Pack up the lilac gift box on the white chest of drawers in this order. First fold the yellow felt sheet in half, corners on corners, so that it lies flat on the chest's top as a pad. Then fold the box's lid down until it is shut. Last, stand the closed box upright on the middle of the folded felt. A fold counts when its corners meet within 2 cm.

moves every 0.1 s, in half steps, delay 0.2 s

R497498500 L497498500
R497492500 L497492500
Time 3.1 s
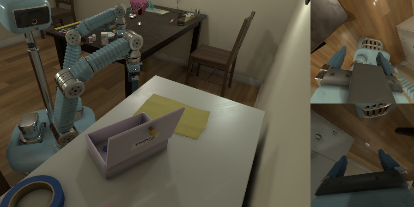C536 R481643474500600500475500597094e419619438 L455636573500600500526500403094e387618568

R500480500e501482502 L499480498e502482499
R500462500e501464502 L500462500e502464499
R498448501e501452502 L500448500e503452500
R497438500e505454504 L497438500e507452492
R499440498e505454504 L497440500e506452491
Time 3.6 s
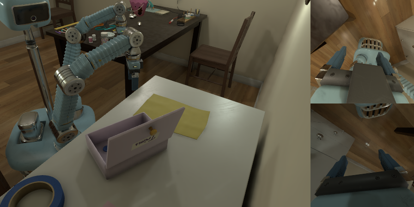C536 R481637474500600500474500597094e420613438 L455630573500600500526500403094e387613568

R499446498e502454503 L499446498e502452496
R497450500e501452502 L498450501e501454502
R498456501e499452498 L498456501e499454508
R497470500e496460495 L497470500e493460510
hold
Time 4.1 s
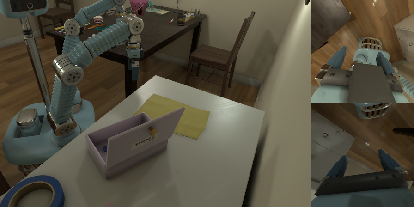C536 R481624474500600500474500597094e420601438 L455617573500600500526500403094e388601567

hold
hold
hold
hold
R501478494501484492496
R503456488501466484490
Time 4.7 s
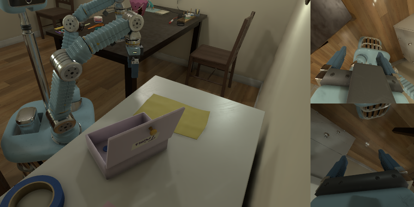C536 R481622474500600500474500597094e419599438 L455615572500600500526500403094e387598568

R505436474499448476500
R506430458495436471494
R506430445490432467500
R507432437485432466493
R508438428477434467500
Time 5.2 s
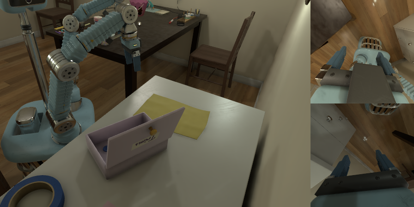C536 R482610468517599502441508580078e415598434 L455615572500600500526500403094e387598568

R510442420473436468494
R511450412466438468500
R510456407460440470494
R511462402455442474500
R513466402452446476494
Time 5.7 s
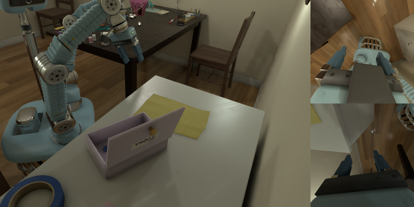C536 R485598451540591499416538538065e407598428 L455615572500600500526500403094e387598568

R515470401447448477500
R516474402443450481494
R518478404438454484500
R520482410437456490494
R522488416436458498500
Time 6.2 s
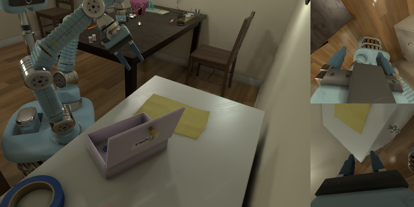C536 R489590424562577485423557470047e395600419 L455615572500600500526500403094e387598568

R522492420436458506494
R524496429436460516500
R523496435439462522497
R523500455450468520500
R517500470463476518500
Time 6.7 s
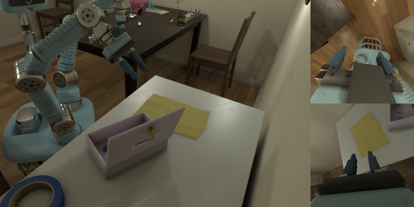C536 R495588404568568471442524422032e396600418 L455615572500600500526500403094e387598568

R508498487480488510500
R502496496
hold
R498496501499500498500
hold
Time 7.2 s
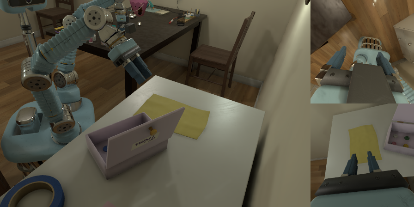C536 R498588398565568465453500412032e399600419 L455615572500600500526500403094e387598568

hold
R500514500
R505534496499500498500
R507550492
R507558492499502496500
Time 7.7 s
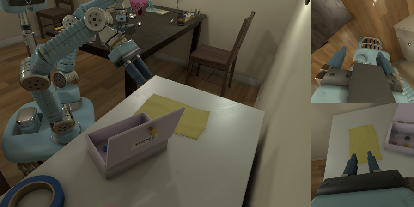C536 R499592398566567465453500412032e396600418 L455615572500600500526500403094e387598568

R508560494499502496500
R506556495
R505546496499500498500
R502538496
R500526497
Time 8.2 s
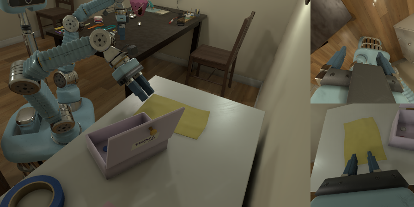C536 R501605397567565463452500412032e391602415 L455615572500600500526500403094e387598568

R502516499
R500508500 L498498501
hold
hold
hold
R500508500500500503490
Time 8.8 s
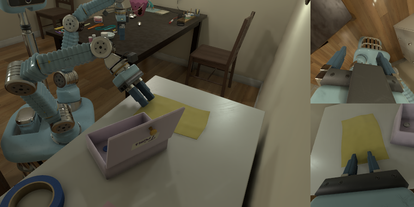C536 R502609396568564463452500412032e388602414 L455615573500600500526500403094e387598568

R498508501501500504490
R498508501501500504490
R496508498501500504490
R496508498500500503490
R496508498501500502493
R496508498500500503493
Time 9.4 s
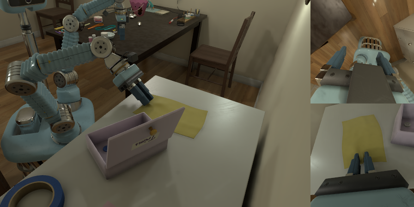C536 R501609396568564463452500412013e388602414 L455616573500600500526500403094e387598568

R499508498501500504493
hold
hold
hold
hold
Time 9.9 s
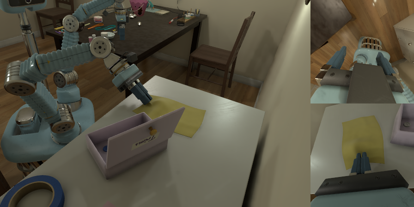C536 R501609396568564464453500412005e388602414 L455615573500600500526500403094e387598568

R499506498
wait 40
R499504498
R497484500500502500500
R496458501498502497500
R489422506496500491500
R484400509493500488500
R483392510490500483500
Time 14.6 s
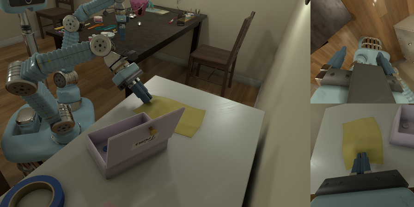C536 R501606396568563463452500412003e389602414 L455615572500600500526500403094e387598568

R481390512489500478500
R478392511486500475500
R478396511486500475500e500502497
R480402510486500475500
R482414509489500478500
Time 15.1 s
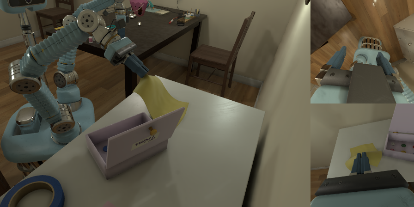C536 R497581399577549458452500412003e390601416 L455615572500600500526500403094e387598568

R491444504491500484500
R502478499
R516510491499500498500
R525528483502500503500
R533542480506500508500
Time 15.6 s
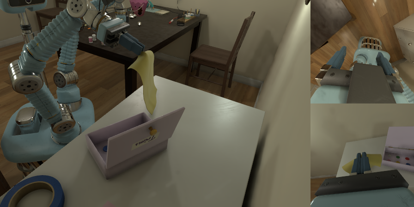C536 R495565400583534455452500412003e390601416 L455615572500600500526500403094e387598568

R537552479506500511500
R538556481507500512500
R536556485507500512500
R529554488509502516500
R522556496509504518500
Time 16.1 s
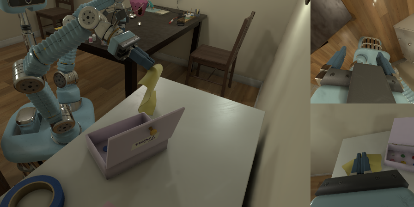C536 R503576395580541457452500412003e393601416 L455615572500600500526500403094e387598568

R509556506511506522500
R499554516511506522500
R490538517510506517500
R486522518506504511500
R487508512504502505500
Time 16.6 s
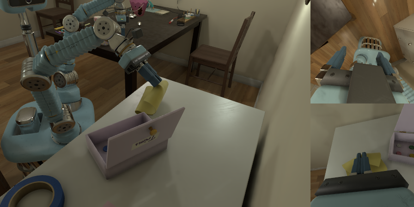C536 R508592395570558458449500414003e400600419 L455615572500600500526500403094e387598568

R492500506501500502495
hold
R498496501500500500500
hold
hold
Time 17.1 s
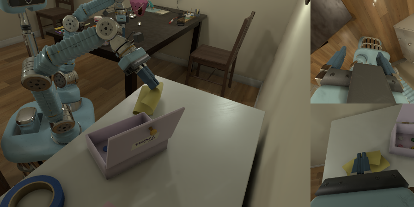C536 R506594397567562459448500415003e399600419 L455615572500600500526500403094e387598568

hold
hold
R498496501
R497494502
hold
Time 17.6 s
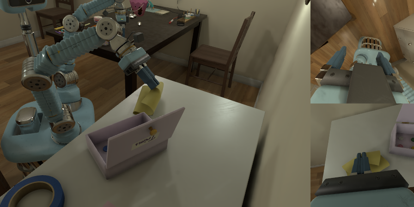C536 R506594397567562459448500415003e399600419 L455615572500600500526500403094e387598568

hold
hold
R491476502498500494500
R485454504494498489500
R478430507491496484500
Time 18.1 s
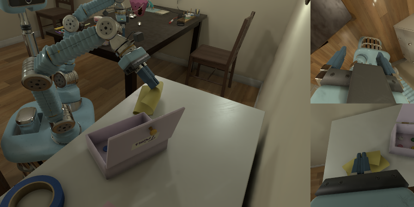C536 R506593398568561459448500415003e399600419 L455615572500600500526500403094e387598568

R474420509490494483500
R471410512487496480500
R470408510487496477500
R470410510486498475500
R468412511487498477500
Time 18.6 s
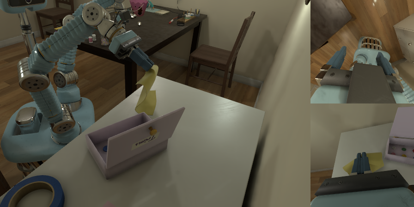C536 R500573400578546457451500413003e396600418 L455615572500600500526500403094e387598568

R468414511490498483500
R470422510493500488500
R477440510496500491500
R483456508497500492500
R490474503
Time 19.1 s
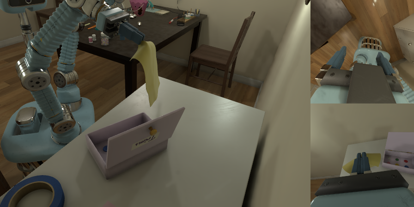C536 R494556402583532455452500412002e396600419 L455615572500600500526500403094e387598568

hold
hold
hold
hold
hold
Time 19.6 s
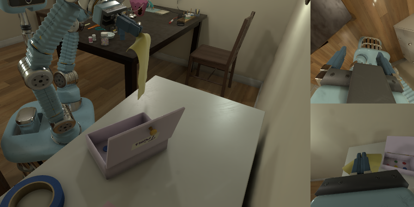C536 R492552403584530455452500412002e398599421 L455615572500600500526500403094e387598568

hold
hold
hold
hold
hold
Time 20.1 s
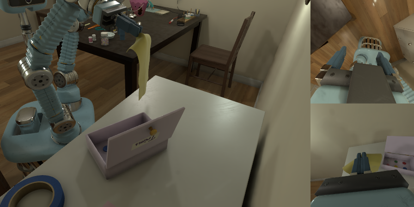C536 R492552403584530455452500412002e398599421 L455615572500600500526500403094e387598568

hold
hold
hold
hold
hold
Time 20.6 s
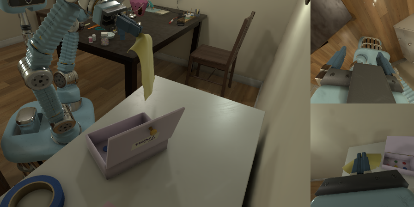C536 R492552403584530455452500412002e398599421 L455615572500600500526500403094e387598568

hold
hold
hold
hold
hold
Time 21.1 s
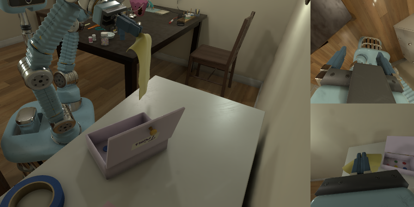C536 R492552403584530455452500412002e398599421 L455615572500600500526500403094e387598568

hold
hold
hold
hold
hold
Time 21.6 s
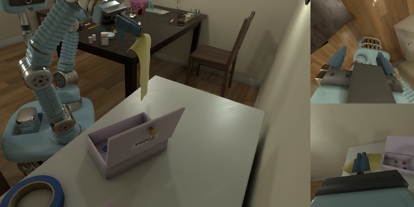C536 R492552403584530455452500412002e398599421 L455615572500600500526500403094e387598568

hold
hold
hold
hold
hold
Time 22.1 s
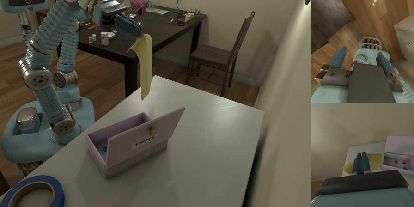C536 R492552403584530455452500412002e398599421 L455615572500600500526500403094e387598568

hold
hold
hold
hold
hold
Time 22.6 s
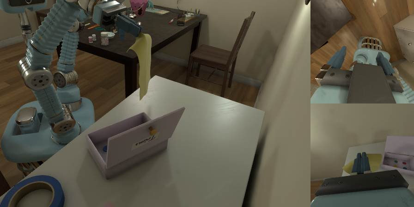C536 R492552403584530455452500412002e398599421 L455615572500600500526500403094e387598568

hold
hold
hold
hold
hold
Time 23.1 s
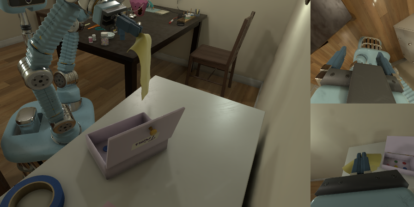C536 R492552403584530455452500412002e398599421 L455615572500600500526500403094e387598568

R496508501500504500500
R496520501500510500500
R496532498498514501500
R499538496500516503500
R505540494502514503500
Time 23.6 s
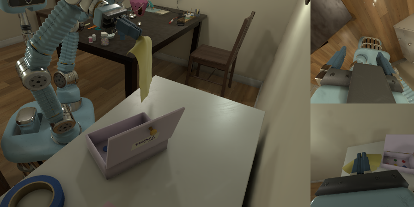C536 R492555403582530451449500414002e396599420 L455615572500600500526500403094e387598568

R513538490502512503500
R520536487504508505500
R526536485504506505500
R531536481504504505500
R536536481505502506500
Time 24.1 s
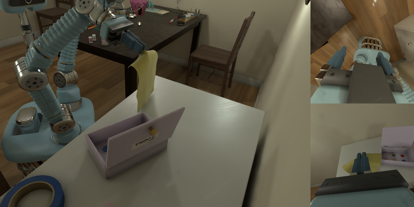C536 R496566400575534443440500420002e395600419 L455615572500600500526500403094e387598568

R537538479507500510500
R538542481507498510500
R535544481507498510500
R532546486508498511500
R524548492511496514500
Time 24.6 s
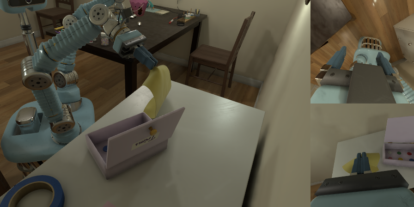C536 R505576395573541445440500420002e398599420 L455615572500600500526500403094e387598568

R513550500512494516500
R500550507513490518500
R489548516514490519500
R482536516510490517500
R482522516506492511500
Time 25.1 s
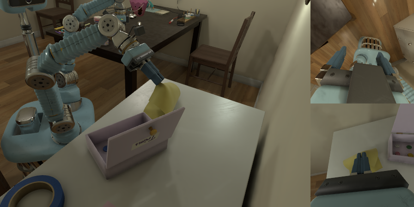C536 R509590395569557455445500417002e402599421 L455615572500600500526500403094e387598568

R487508512504496505500
hold
R497498502
hold
hold
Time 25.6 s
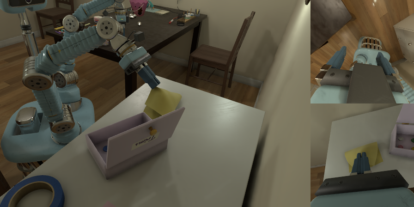C536 R507593397567562459448500415002e400599420 L455615572500600500526500403094e387598568

R488504517
R479514531
R479524529501496502500
R489532516501492504500
R500534500504488505500
R504534489504486505500
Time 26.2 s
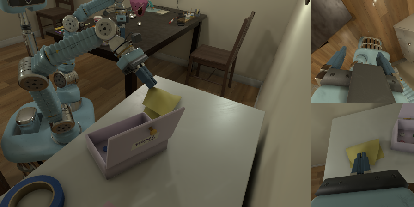C536 R504596401567562459448500414002e396600419 L455615572500600500526500403094e387598568

R506532485502484503500
R511530484501484502500e492508483
R512526486500488500500
R510522487
R507512492
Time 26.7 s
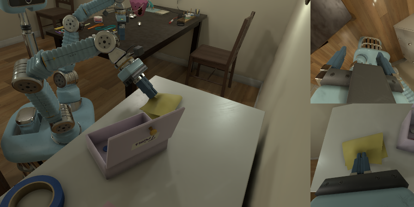C536 R506606399569565469459500409002e393601416 L455615572500600500526500403094e387598568

R502502496500498500535
hold
hold
hold
hold
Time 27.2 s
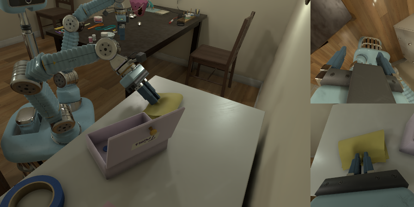C536 R508609397571565471462500408027e393602415 L455615572500600500526500403094e387598568

R498500501
R498496501500500500507
R498474501
R498446501500500500524
R497424502
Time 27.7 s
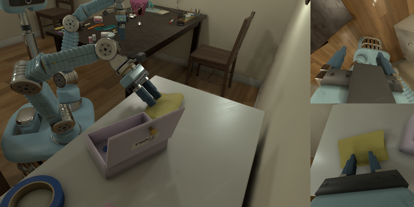C536 R508609397571565471462500408044e393602415 L455615572500600500526500403094e387598568

R495416504500500500536
R494410502
R494410502
R497438502
hold
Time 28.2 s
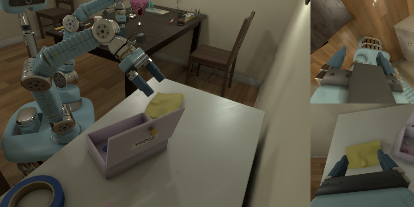C536 R507589398570565471462500407094e404600421 L455615572500600500526500403094e387598568

hold
hold
hold
R498500471496512495486
R498504438496526491462
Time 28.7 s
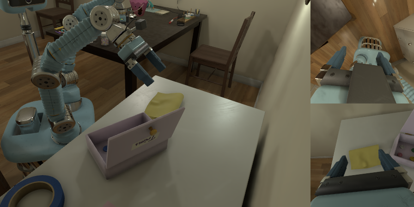C536 R507585398571565471462500407094e407599423 L455615572500600500526500403094e387598568

R496510405493540488500
R496514385491546484464
R494514376488550484500
R493514378486550485500
R492510400486542488500
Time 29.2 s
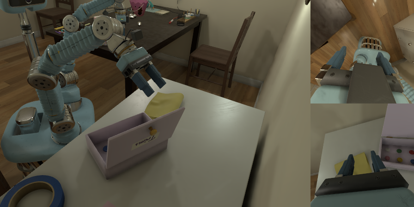C536 R507588375563555445435500424044e405600421 L455615572500600500526500403094e387598568

R493506425488532491500
R494500459494518495500
R496498485
hold
hold
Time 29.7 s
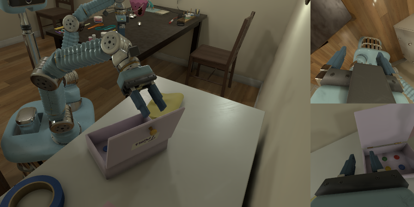C536 R506590359552547429419500441044e409600421 L455615572500600500526500403094e387598568

hold
R500518503
R501542502
R502554499
R499552498
R498534501
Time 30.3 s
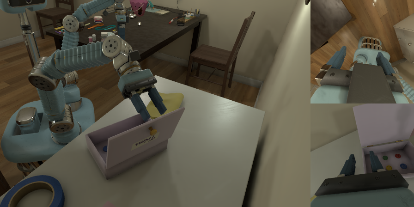C536 R506594359552547428419500441044e406600421 L455615572500600500526500403094e387598568

hold
hold
R498496501500502500460
R498496501500502500460
R498496501500500500466
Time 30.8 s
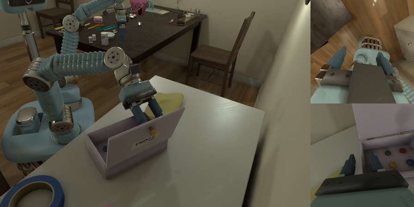C536 R507602358552547428419500441042e403600419 L455615572500600500526500403094e387598568

hold
hold
hold
R494496502
R483496510500494500500
R467494520500490500500
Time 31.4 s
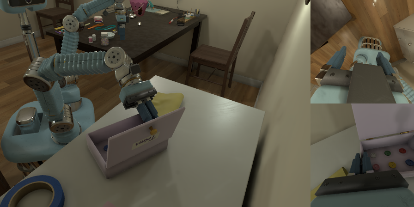C536 R507602358551547428419500442010e403600419 L455615572500600500526500403094e387598568

R450494530500484500500
R441494538500480500500
R436496541500478500500
R434496542503478500500
R435496544503478500500e423530468
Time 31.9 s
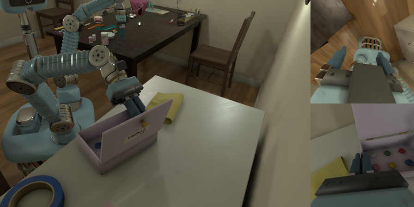C536 R496602366561547436428500431010e386602414 L455615572500600500526500403094e387598568

R435494544501478502500
R437496543500478500500
R437496540500480500500
R447496535500482500500
R459496526501488502500
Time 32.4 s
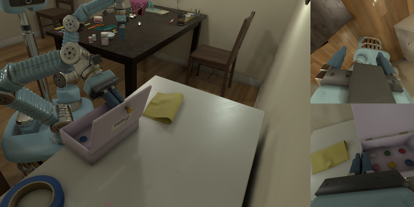C536 R482602375571547447440500420010e370609408 L455615572500600500526500403094e387598568

R478496514501494502500
R489496506501498502520
R497496502
R497496502500500500500
R498496501
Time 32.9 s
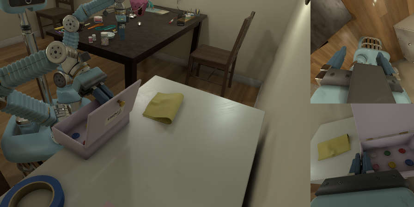C536 R475602379574548453447500415025e362614405 L455615572500600500526500403094e387598568

R497492500
R498472501
R498450501
R498436501
R497436500
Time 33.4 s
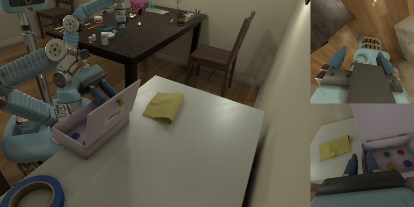C536 R475597379574548453447500415030e364612406 L455615572500600500526500403094e387598568

R498458501
R498480501
hold
hold
hold
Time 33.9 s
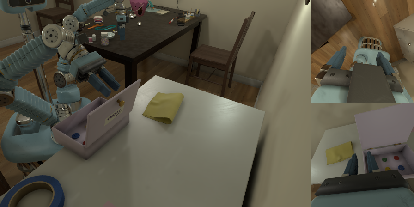C536 R475589380574548453447500415030e369610407 L455615572500600500526500403094e387598568

R516494498494514495495
R535490496488530491487
R556486498482544486500
R566484495478554484493
R571484494475560484500
R571482494474562482490
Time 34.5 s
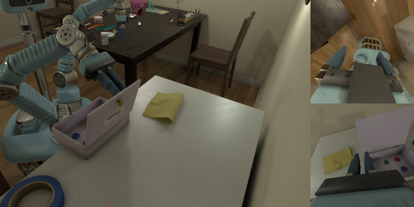C536 R483587379565538434429497429011e378603415 L455615572500600500526500403094e387598568

R565480493474562482500
R561482491474558482500
R546488475480544487500
R527492457488526491500
R509492446
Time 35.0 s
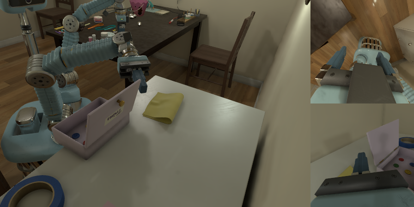C536 R500584376527515405404498473000e411600425 L455615572500600500526500403094e387598568

R500494447
R487492460
R472486473
R461480495500500500500
R454476512503500500500
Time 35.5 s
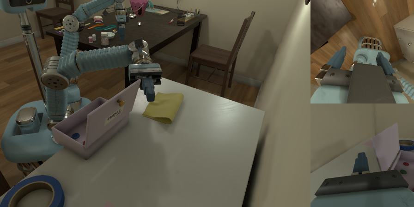C536 R502583365520511403402500480000e413600424 L455615572500600500526500403094e387598568

R453476523507500502500
R449478529510500503500
R447486530511502502500
R447494530511502502500
R449502531510500503500
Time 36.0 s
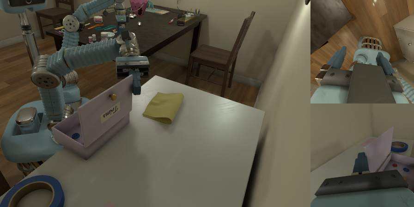C536 R492579368520515403402499480000e406599423 L455615572500600500526500403094e387598568

R449510531510500503500
R449516531508500501500
R452520529
R461520522
R471518515503502500500
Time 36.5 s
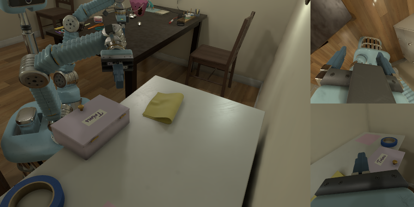C536 R478581376519523405402500480000e393599422 L455615572500600500526500403094e387598568

R486512508
hold
R498498501
hold
hold
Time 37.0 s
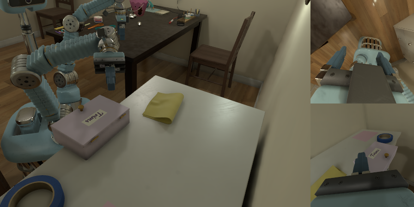C536 R474585379519525405402500481000e389599421 L455615572500600500526500403094e387598568

R478498507508494484510e471508485
R457498513518488464526
R433500518527484447500
R429502522533480437530
R429506522538478431500
R434512515538476431526
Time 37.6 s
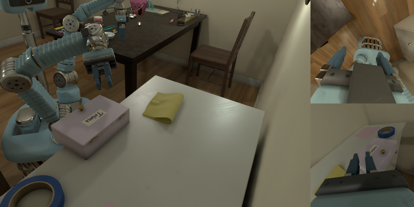C536 R467585381530529409406522475026e379602417 L455615572500600500526500403094e387598568

R451526505538476431500e404580442
R465538494538476431529e414594437
R479546489538478431500e424604437
R480548487538478431514e434614440
R483548488536478435500e445618444
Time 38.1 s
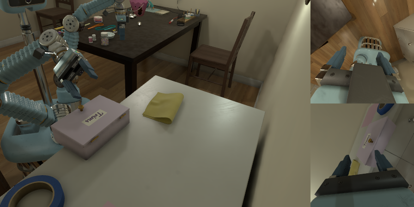C536 R452592383567524430448582477086e349625401 L455615572500600500526500403094e387598568

R486548488532480443500e458616451
R493540490525484456500e474596462
R498528494515488471500
R499514498508494484500
hold
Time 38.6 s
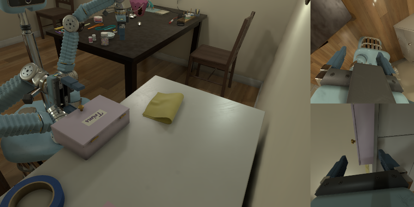C536 R450603380584504445493600496094e340647391 L455615572500600500526500403094e387598568

hold
hold
R512496489
R524496482
R530498477
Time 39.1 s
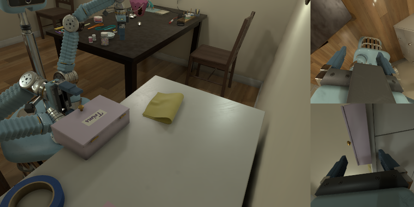C536 R450605380585500448500600500094e339652390 L455615572500600500526500403094e387598568

R528498481
R525496483500498500500
R522496486
hold
R504498499
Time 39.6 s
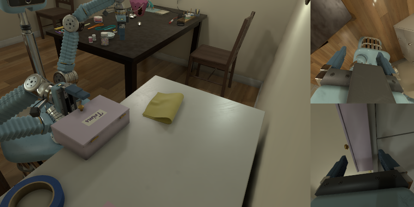C536 R457605375585500448500600500094e343650387 L455615572500600500526500403094e387598568

R498496501
R498496501500500500460
R498496501500500500460
R498496501500500500460
R498496501500500500460
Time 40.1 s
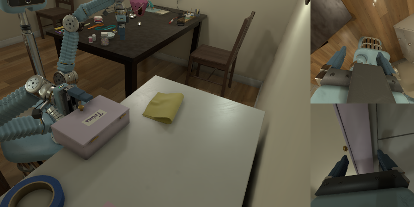C536 R458605374586500448500600500080e344649387 L455615572500600500526500403094e387598568

R498496501500500500460
R498496501499502498490
R498494501499500498490
R498478501500500500490e509492498
R497458502e511480502
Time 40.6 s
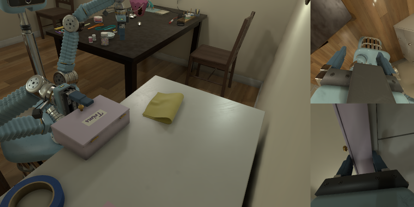C536 R459605374585500448500600500056e344649387 L455615572500600500526500403094e387598568

R497448502e514474502
R498448501
R498464501498500497500
hold
hold
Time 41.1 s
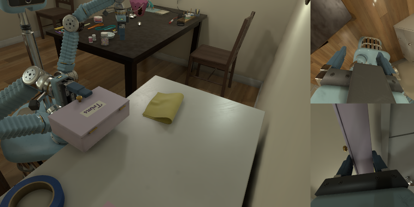C536 R459596374586501448499600501056e347644387 L455615572500600500526500403094e387598568

hold
R519494516498498501500
R543492530498496501500
R568490546500492503500e549456498
R581490554500490503500e560448500
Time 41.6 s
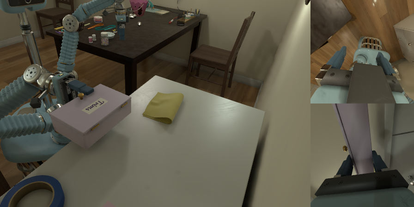C536 R463595376586501449499600500056e350640388 L455615572500600500526500403094e387598568

R589490561501490504500e568442504
R590488562501490504500e567440509
R589488561502490503500e569442515
R589488561501490502500e569444518
R585492559500490503500e567450522
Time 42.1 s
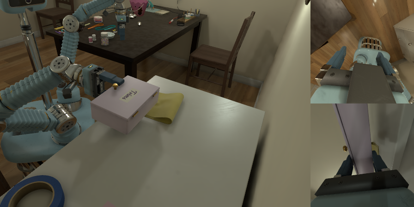C536 R482594389590506456495600502056e363629388 L455615572500600500526500403094e387598568

R582494556501490504500e564454524
R578494554501490504500
R572496548502490506500
R551510534504494512500
R529522515506498515500
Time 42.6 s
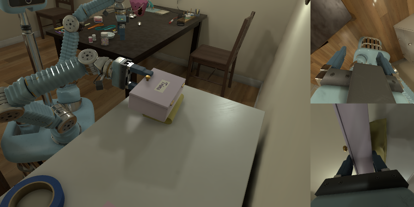C536 R506593404593511465489599503056e382614396 L455615572500600500526500403094e387598568

R511522504504500512500
R503514500
R498504501
hold
hold
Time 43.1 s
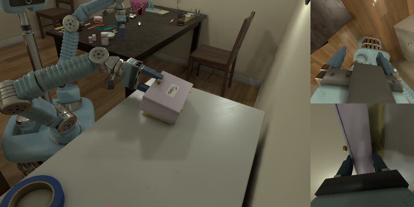C536 R510598406592520466481598507056e386612399 L455615572500600500526500403094e387598568

hold
R497496500500500500522
hold
hold
hold
R500496500503500508504
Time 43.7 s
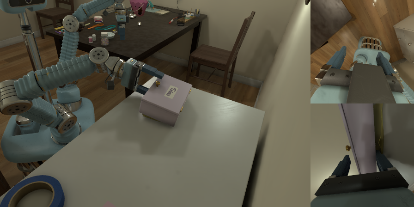C536 R510598405592521466480598507079e385612398 L455615572500600500526500403094e387598568

R506496498507500520500
R510496497510500530505
R509498496513500533500
R506498498513500533505
R502498499513500533500
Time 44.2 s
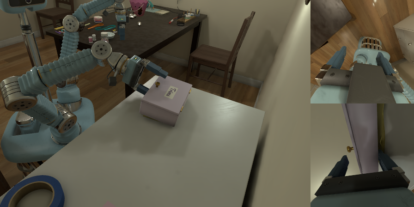C536 R512598405588536468467593512087e389610401 L455615572500600500526500403094e387598568

R494500502511500532500
R483498508508500524500
R470494513505500516500
R458486514503502510500
R444476519500502503500
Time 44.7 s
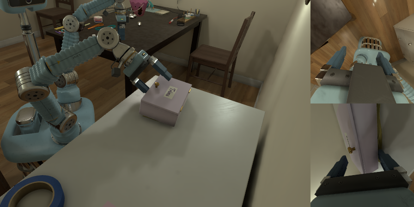C536 R510599406575560473444580521092e398605409 L455615572500600500526500403094e387598568

R431464525499500496500
R421454528498500491500e470520467
R417450530497500490500e473518471
R435460524497500492500
R464476512
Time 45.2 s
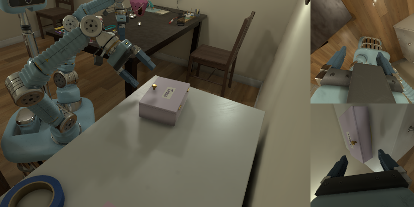C536 R493591412577558472446582520092e392608403 L455615572500600500526500403094e387598568

R488490504499502498500
hold
hold
hold
hold
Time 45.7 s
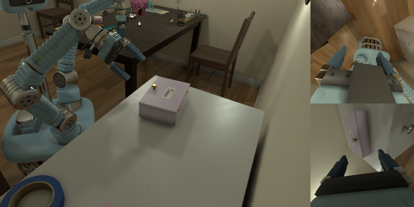C536 R489588413578556471448583519092e391608403 L455615572500600500526500403094e387598568

hold
hold
hold
hold
hold
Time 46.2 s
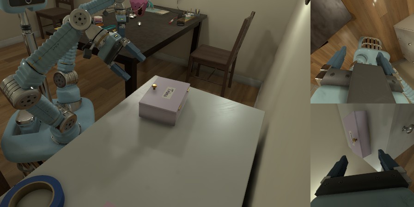C536 R489588413578556471448583519092e391608403 L455615572500600500526500403094e387598568

hold
hold
hold
hold
hold
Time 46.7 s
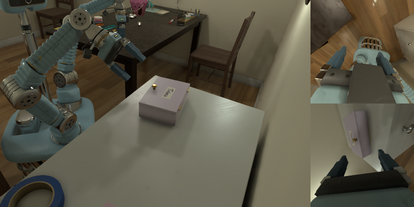C536 R489588413578556471448583519092e391608403 L455615572500600500526500403094e387598568

done
